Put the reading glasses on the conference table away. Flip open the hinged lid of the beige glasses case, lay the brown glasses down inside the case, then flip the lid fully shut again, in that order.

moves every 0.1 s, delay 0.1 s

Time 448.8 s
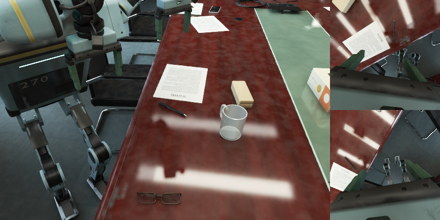C538 R458594399500600501421500439110e391553364 L509590471500600499421499439110e493549545

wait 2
L503500501499500500500
L507500502498500500500
L511500503497500501500
L515501504496500501500e501509506
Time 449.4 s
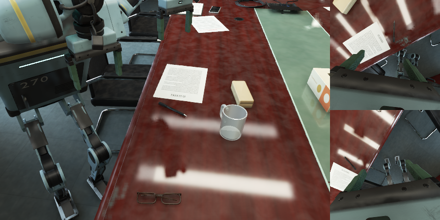C538 R458594399500600501421500439110e391553364 L511590472499600497421498439110e493550546

L519501506495500500500e500510508
L522502508494500500500e502515509
L526504509494501501500e505519508
L530508510494501501500
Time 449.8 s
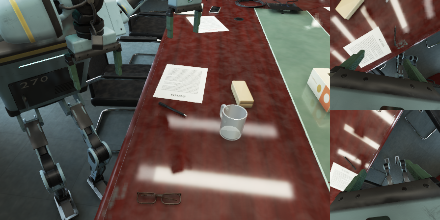C538 R458594399500600501421500439110e391553364 L519590474498599489421492439110e494556550

L532510510494501501500
L533513510493502501500e508525505
L534517510494503501500e509527504
L534521509495504500500e511529501
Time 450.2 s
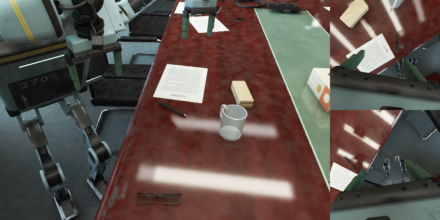C538 R458594399500600501421500439110e391553364 L533595479496598479419484443110e497566553

L534525507495505500500e512529498
L533527505496506500500e513530495
L532529503498507500500e515527490
L530531500499508500500e515525488
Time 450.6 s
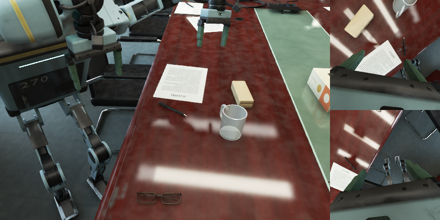C538 R458594399500600501421500439110e391553364 L548606482493596472415480451110e503579552

L528531497500508499500e515520485
L527529494501509498500e516518483
L525529493503510498500
L523525491504511497500
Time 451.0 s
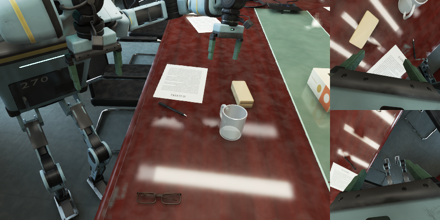C538 R458594399500600501421500439110e391553364 L560619480491596473409481463110e509588545

L521522491505511497500e514509478
Re500498501 L520518491505511497500e513503478
L519514492506510496500e511500479
L521510493507511495500e512499477
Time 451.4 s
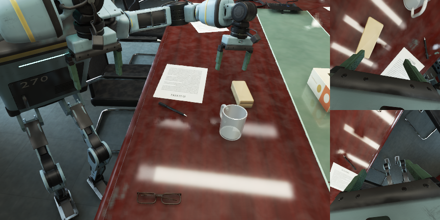C538 R458594399499600501420500439110e391552364 L569628477490598481404486476110e515592536

L519506493507510495500e510497479
L515504496506508496500e508496483
L514500497506507496500e506494485
L512499498506506496500e505494487
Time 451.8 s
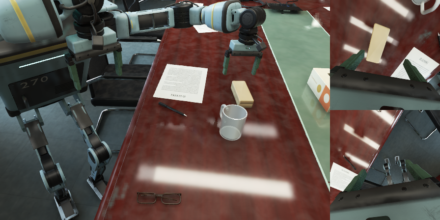C538 R458594399500600501421500439110e391552364 L577631475495600492401494489110e520591527

L510498499505506496500e504494490
L508498500504504497500e503495493
L506498500503503498500
L504498499
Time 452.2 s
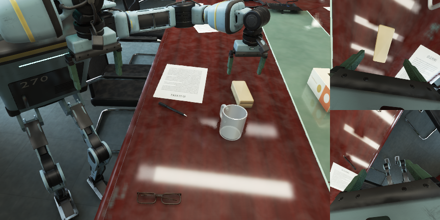C538 R458594399500600501421500439110e391552364 L581630474499600499400499497110e521589522

L502499500
hold
hold
hold
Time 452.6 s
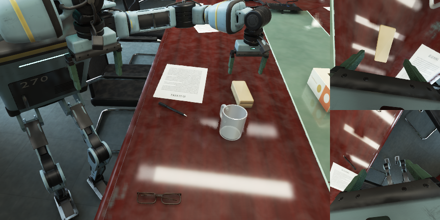C538 R458594399500600501421500439110e391552364 L582629474500600500400500498110e522588521

L501509499500500500490
L502519499500500500470
L503529498
L503534498500500500476
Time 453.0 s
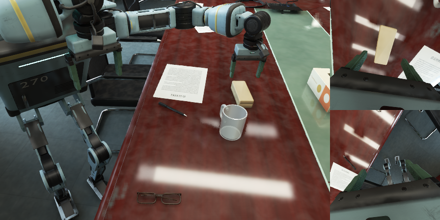C538 R458594399500600501421500439110e391552364 L582635474500600500400500498088e522589521

L502533498
L502528499
L501522500
L500517500
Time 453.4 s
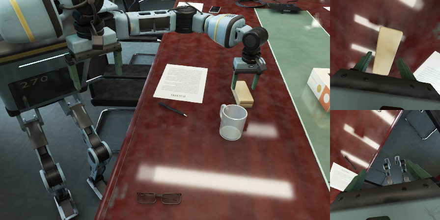C538 R458594399500600501421500439110e391552364 L583648473500600500400500498072e522593520

L500509500500500499500
hold
hold
L500500500500500500460
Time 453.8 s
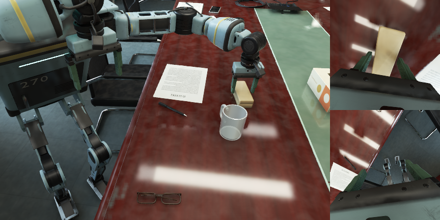C538 R458594399500600501421500439110e391552364 L583652473500600500400500498072e522594520

L500500500500500500460
L500500500500500500460
L500500500500500500460
L498500500500500500490
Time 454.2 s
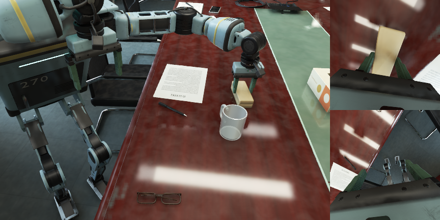C538 R458594399500600501421500439110e391552364 L583652473500600500400500498057e522594520

L490500500500500500490
L482500500500500500490
L478500500
L479501500
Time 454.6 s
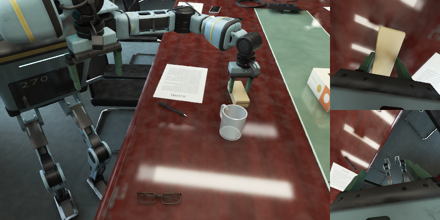C538 R458594399500600501421500439110e391552364 L578652473501600500400501498057e521594524

L488503500
L498507500
L503510500
L505513500
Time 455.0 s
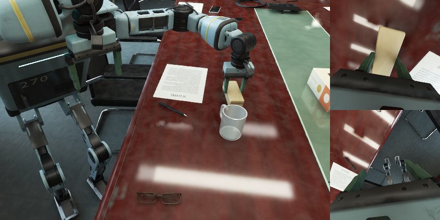C538 R458594399500600501421500439110e391552364 L574652473500600500400500498057e520594527

L507513500500500497500
L508513500500501494500
L509513501500501491500
L509512502500500488500
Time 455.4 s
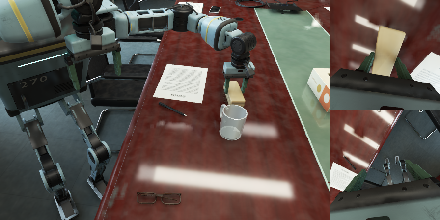C538 R457594399500600501421500439110e391552364 L575652472503600500400503499057e520594527

L509512502500500486500
L509512502500500486500
L509511502500500485500
L508511502500500484500
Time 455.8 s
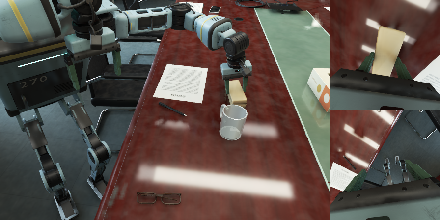C538 R457594399500600501421500439110e391552364 L577651473519598500402519498057e518594531

L506510502501500482500
L505510502501500481500
L505509502501501480500
L504509502501501480500
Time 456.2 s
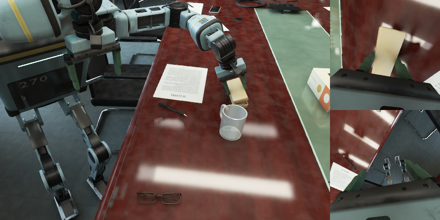C538 R457594399500600501421500439110e391552364 L577649473543590501410543497057e515594537

L503508502501501480500
L502506502501500480500
L502505501501500480500
L501504501501500480500
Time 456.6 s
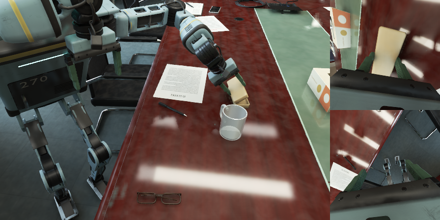C538 R457594399500600501421500439110e391552364 L577648473568573501427568498057e512593542

L500504501502501481500
L499503501502501483500
L500504501502500490500
L501504501502500497500
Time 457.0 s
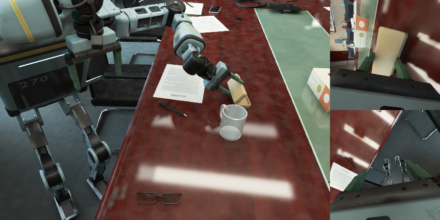C538 R458594399500600501421500439110e391552364 L577647473586551501449586498057e511594543

L502505501
hold
L501504501502500501517
L500503501502500502500
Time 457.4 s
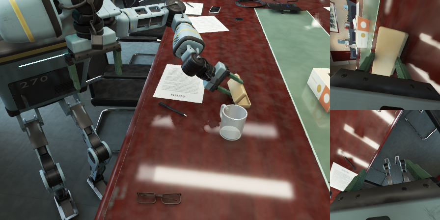C538 R458594399500600501421500439110e391552364 L577647473586550501450586498058e511594543

L499499500501499504500
L499498500501499510500
L501500501501500515500
L502502501500500518500
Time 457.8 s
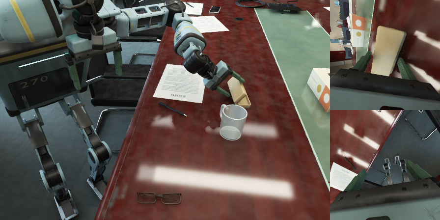C538 R458594399500600501421500439110e391552364 L576647473580560502440580499074e511594543

L501502500500499519500
L500502499500500520500
L500502500500500520500
L500502500500500519500
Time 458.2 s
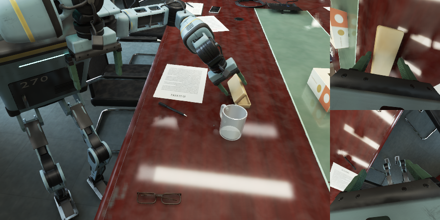C538 R458594399500600501421500439110e391552364 L577648473560580501420560499074e512593542

L500502500500500519500
L499502500500499519500
L499502500500499519500
L499503500500500519500
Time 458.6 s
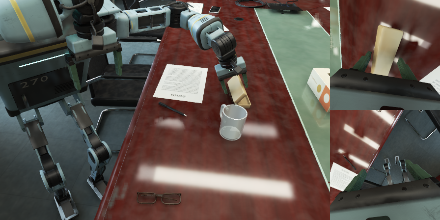C538 R458594399500600501421500439110e391552364 L576649473535594501406535498074e514594538

L499503501500500519500
L498502501500499519500
L498502500500499518500
L499501499500500511500
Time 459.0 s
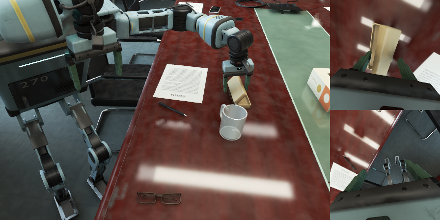C538 R458594399500600501421500439110e391552364 L576650473506600500400506498074e518595530

hold
hold
L500500501500500500460
L500500500500500500460
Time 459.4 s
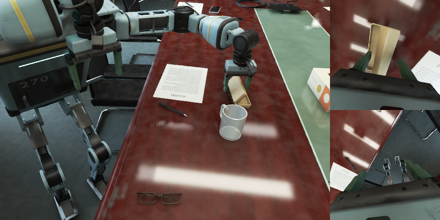C538 R458594399500600501421500439110e391552364 L576650473500600500400500498074e520595526

L500500500500500500460
L500500500500500499460
L500500500500500500460
L500501500500500500472
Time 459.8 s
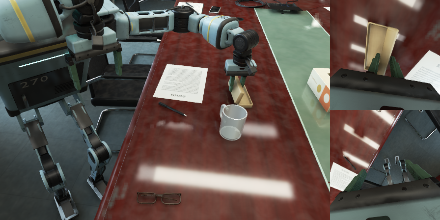C538 R458594399500600501421500439110e391552364 L575649473500600500400500498021e520595527

hold
hold
L500501500500500499500
L501503500500500494500
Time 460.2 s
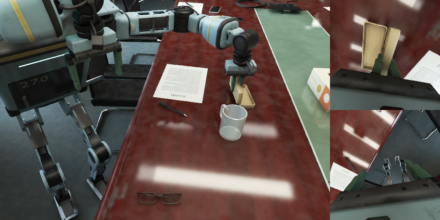C538 R458594399500600501421500439110e391552364 L575650473500600500400500498016e520595527

L502504501500500488500
L502505501500500484500
L502506500500500483524
L502504500500500488500
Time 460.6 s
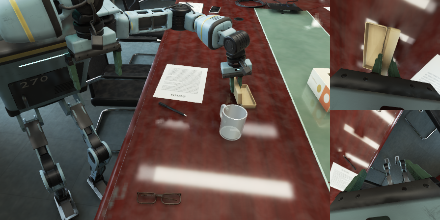C538 R458594399500600501421500439110e391552364 L576650473519598500402519498016e518595532

L501502501501500494500
hold
hold
L500500500
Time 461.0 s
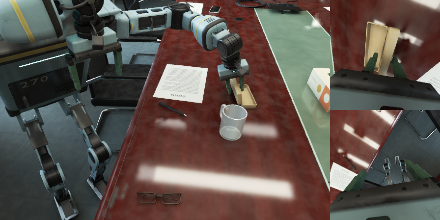C538 R458594399500600501421500439110e391552364 L576651473528596501404528498040e516594535

hold
hold
hold
R489500496 L497488500
R479500491 L493475499500500501500
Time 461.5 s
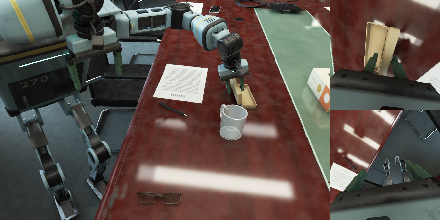C538 R458594399500600501421500439110e391552364 L576651473528596501404528498040e516594535

R477500490 L488462496499499501500
R481500492 L485456491499497502500
R490500496 L482459480498492502500
R497500498e498501498 L479466466497487502503e511494477
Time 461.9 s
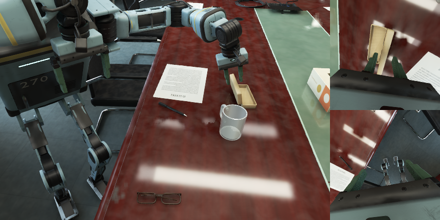C538 R449594395500600501421500439110e383552358 L572636471526597500404526496040e516592535

Re499498501 L476478457496484502500
R500500500 L474487453496483502500
L473496452497484502500
L473500451497484502503
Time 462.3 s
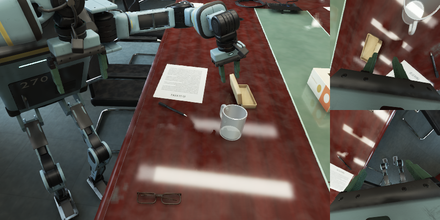C538 R448594395500600501421500439110e382552358 L562625454523597501406522473043e521591523

L472501451496484502500
L472500451496485502500e506498460
L473500451496485502500e504497457
L473500451496484502504e502498456
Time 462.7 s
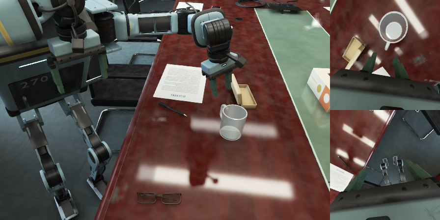C538 R448594395499600501421500439110e382552358 L550625433520598501415518451046e525591506

L472501451497484502500e499499454
L472500452497485501500
L472500451497485501500
L473501452497484502503
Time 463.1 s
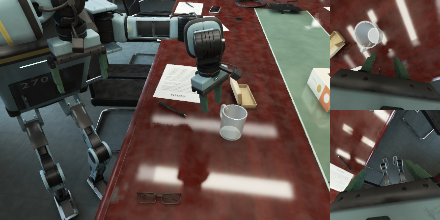C538 R449594395500600501421500439110e382552358 L538625411517599501428513432050e525590486

L473500451497484502500
L472500452497485502500e483497453
L472500452497485501500e479496453
L473501452497485501503e476496454
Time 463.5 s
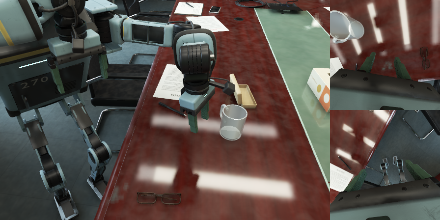C538 R449594395499600501421500439110e382552358 L526625390513599501446508416053e520590464

L472505452497484502500e473498456
L473509453497484502500
L476518457497484501500
L479530463497483501503
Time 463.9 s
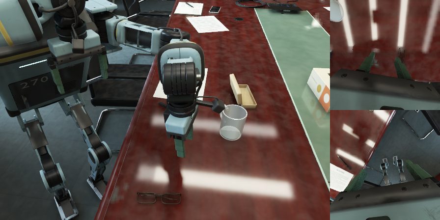C538 R449594395499600501421500439110e382552358 L515627369510599501468504405056e508589444

L483538469498484501500
L486540474498486501500
L490531482498490501500
L494520489499494501500
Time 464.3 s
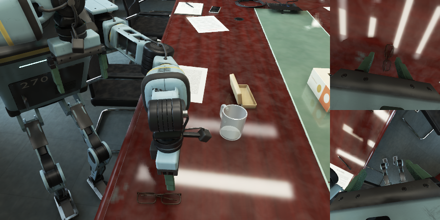C538 R448594395499600501421500439110e382552358 L507642355508600501491501400059e495595431

L498510494499497500500
L500504498
hold
hold
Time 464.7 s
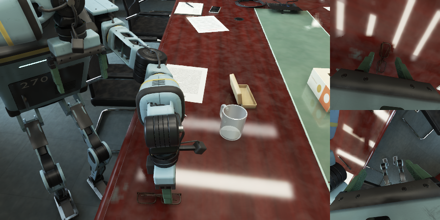C538 R448594395500600501421500439110e382552358 L505647351507600500497500400059e491597428

L501508500500500500497
L502515500500500500496
L502518500
L502517500
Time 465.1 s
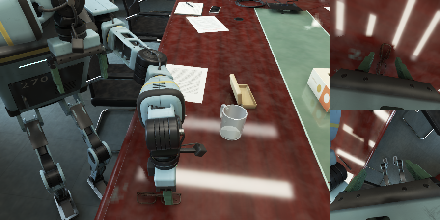C538 R448594395500600501421500439110e382552358 L506651351507600500498500400059e491599428

L501515500
L500513500
L500508500
hold
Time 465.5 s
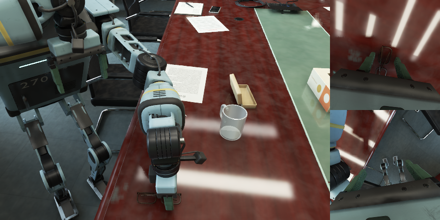C538 R448594395500600501421500439110e382552358 L506657351507600500497500400055e490603428

hold
L500500500500500500476
hold
hold
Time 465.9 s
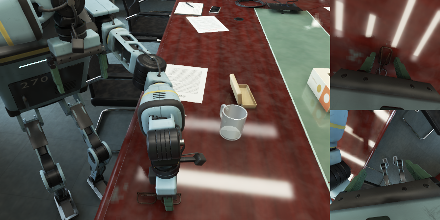C538 R448594395500600501421500439110e382552358 L506658351507600500497500400045e490603428

hold
L500498500
L500487501500500500494e503490501
L501475503500502500500
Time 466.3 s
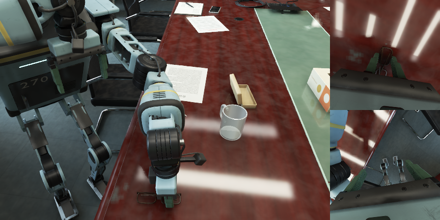C538 R448594395499600501421500439110e382552358 L506657351507600500497500400035e490603428

L506462508499507501500
L510456514499512501500
L514451518499514501500
L515452521499515501500
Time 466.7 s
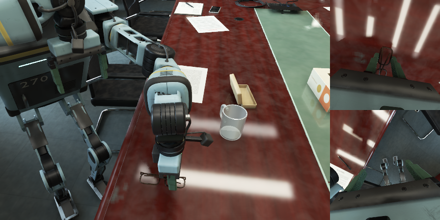C538 R449594395499600501421500439110e382552358 L509640356507600497485498401035e497596433

L520458527499516500500e527481528
L525468534499516500500e530486535
L530482539499516500500e531495541
L532493542499516500500
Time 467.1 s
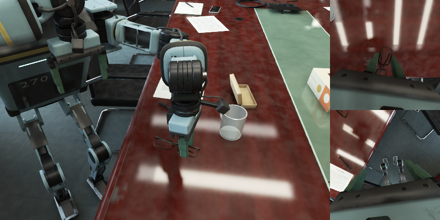C538 R448594395500600501421500439110e382552358 L518624369506600493462496408035e509588445

L533499544499515500500
L532499545499514500500
L532499545499514500500
L533499544499515500500
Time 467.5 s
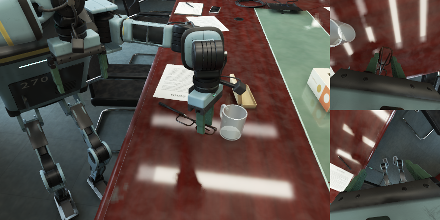C538 R448594395500600501421500439110e382552358 L532623388505599489442494419035e520590465

L533499544499515500500e511501545
L533499544499515499500e508499545
L533499544498514499500
L532500544498514499500
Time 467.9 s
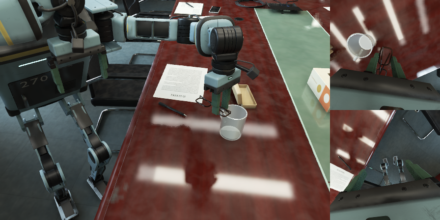C538 R448594395500600501421500439110e382552358 L546622408504599486425494434035e525591485

L533499544499515498500
L533499545499515498500
L532499545498514498500
L532499545498514498500
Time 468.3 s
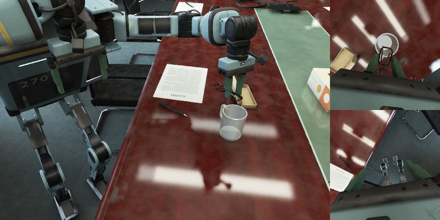C538 R448594395500600501421500439110e382552358 L560622427503598482412494453035e526592501

L533499544499515498500
L533501544499515498500
L532505544498515498500e496498521
L531510543498515498500e496497518
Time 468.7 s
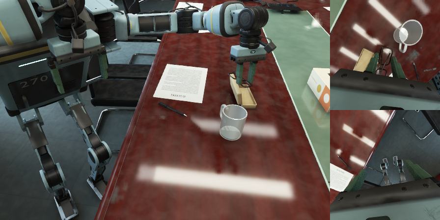C538 R448594395500600501421500439110e382552358 L574622447502598478404496473035e524592512

L528517539498514497500
L524522534498513497500
L518520525499510498500
L512514517499507498500
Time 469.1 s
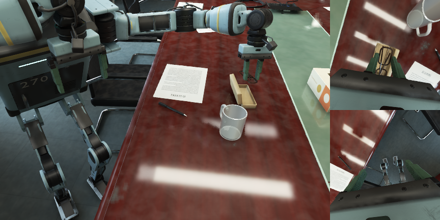C538 R448594395500600501421500439110e382552358 L586630463500597475400499493035e523593519

L506507507
L502502502
hold
hold
L499510498500501500500
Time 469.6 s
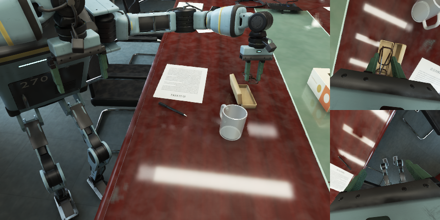C538 R448594395500600501421500439110e382552358 L588633466501597474400500498035e522594520

L499522496
L500531497
L500534498
L500529500
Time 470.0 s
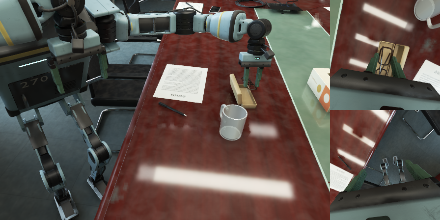C538 R448594395500600501421500439110e382552358 L588641465501597474400500499035e522596520

L500521500500501500500
L500516501
L500513500500500500510
L500507501500500500506
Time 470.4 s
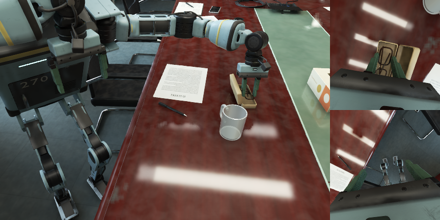C538 R448594395500600501421500439110e382552358 L588651465500597474400500499035e522599520

L500501500500500500500
L500491500
L500481500
L499471506503499497500
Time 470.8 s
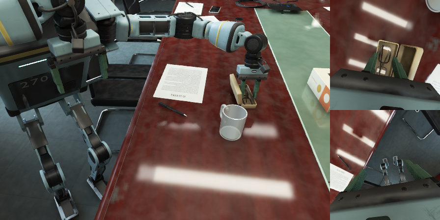C538 R449594395499600501421500439110e382552358 L588652465500597474400500499041e522599520

L498466513507499494500
L492468516510499492500
L485476514511499491497
L477488509511499491500
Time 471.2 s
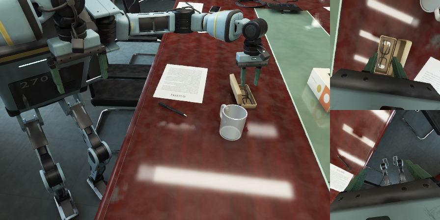C538 R448594395499600501421500439110e382552358 L586638469508598483400508498041e521595525

L471499504510499493500
L475503501508499495500
L483503501505500497500
L491502501502500499500
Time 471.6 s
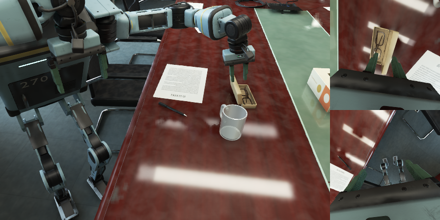C538 R448594395499600501421500439110e382552358 L575636472520598498402520499038e517593533

L497501500501500500500
hold
hold
L501508500500500498497
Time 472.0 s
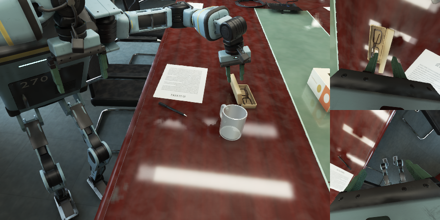C538 R448594395499600501421500439110e382552358 L573636472521598500402521499038e517593534

L501516501500499496500
L501518501500499496500
L501514501500499496500
L501508500
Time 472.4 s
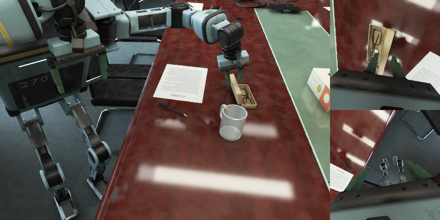C538 R448594395500600501421500439110e382552358 L574642472525597501403525498035e516594535

hold
hold
L500500500500500500474
hold
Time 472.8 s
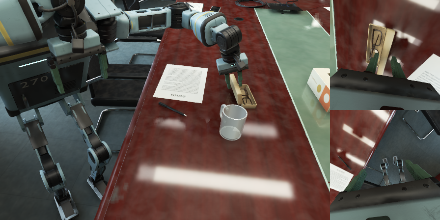C538 R448594395500600501421500439110e382552358 L574644472527596501404527498035e516594535

hold
hold
L500500501500500501500
L503499501500500508500
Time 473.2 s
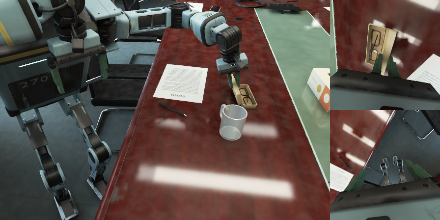C538 R448594395500600501421500439110e382552358 L574644472527596501404527497016e516594535

L506498500500500515500
L507498499500500517500e511502476
L507498500500500518500e511499473
L507499500500500518500e511500469
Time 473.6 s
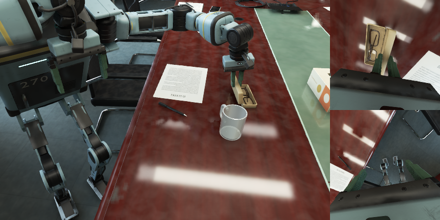C538 R448594395500600501421500439110e382552358 L576643472509600501400509498016e519595529

L506500500500500517511e509504468
L504500499500500510500e506502478
hold
L500499500
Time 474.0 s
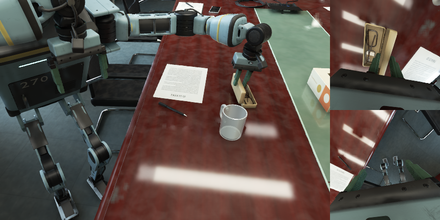C538 R449594395500600501421500439110e382552358 L578643472486599500401486498027e523596517

L500499501
L501491500
L502483500500499499493
L498487500500500492500
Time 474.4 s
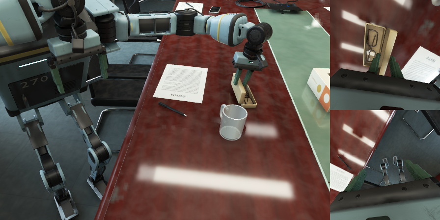C538 R449594395499600501421500439110e382552358 L578641472486599500401486498027e523595516

L492497500500500486500
L493505500500500490500
L499508500
L507507499
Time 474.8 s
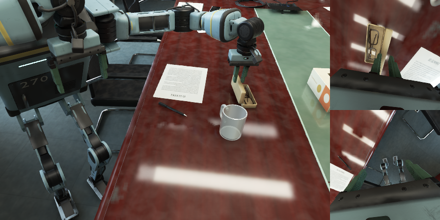C538 R448594395500600501421500439110e382552358 L576638472500600501400500497020e521594524

L513505500
L516506500
L517508500500500500500
L518510500500500498500
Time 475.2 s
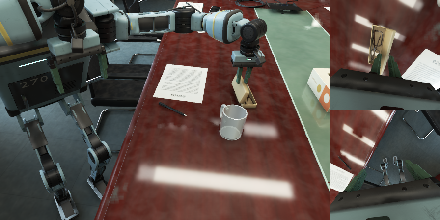C538 R448594395500600501421500439110e382552358 L581640472500600500400500497020e522595521

L519510501500500496500
L516511501500501496500
L512512500500501496500
L509512500500500496500
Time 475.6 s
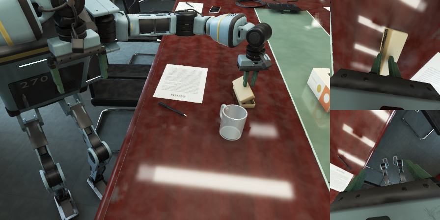C538 R448594395500600501421500439110e382552358 L589644473504600500400504498020e523596517

L507511500500500497500
L505508500500500498500
L503504500
L502493501
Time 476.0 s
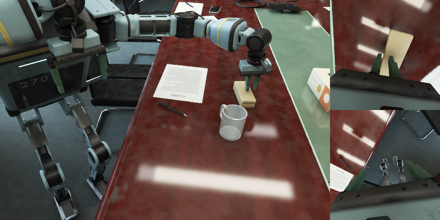C538 R448594395500600501421500439110e382552358 L592649472509600500400509498020e523597516

L500482501500500500508
L494471500
L488465501500499500525
L480464504
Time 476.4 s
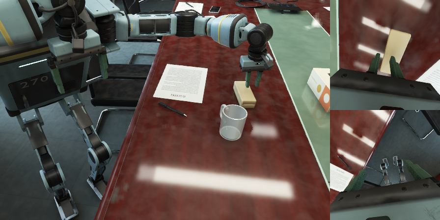C538 R449594395499600501421500439110e382552358 L591642473509600500400509498028e523596516

L473466505500500500521
L472469505
L475473504500500501508
L481480502
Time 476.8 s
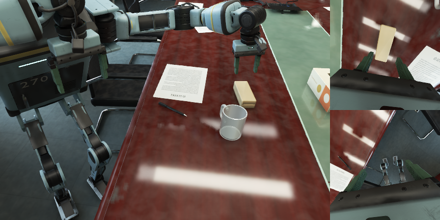C538 R448594395499600501421500439110e382552358 L581627475510600500400510497063e521592525

L488487501
L494494501
hold
hold
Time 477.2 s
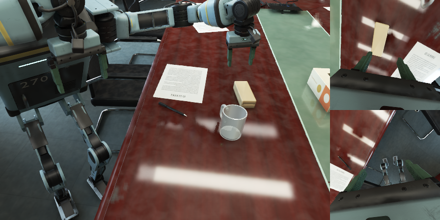C538 R448594395499600501421500439110e382552358 L575621475509600500400509497070e519591528

hold
hold
hold
hold
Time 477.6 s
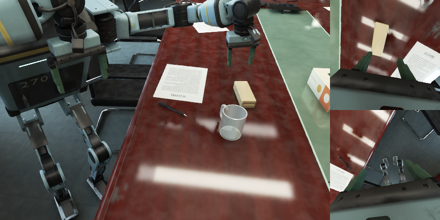C538 R448594395499600501421500439110e382552358 L575621475509600500400509497070e519591528

hold
hold
hold
hold
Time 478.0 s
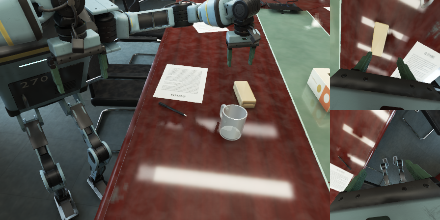C538 R448594395500600501421500439110e382552358 L575621475508600500400508497070e519591528

done
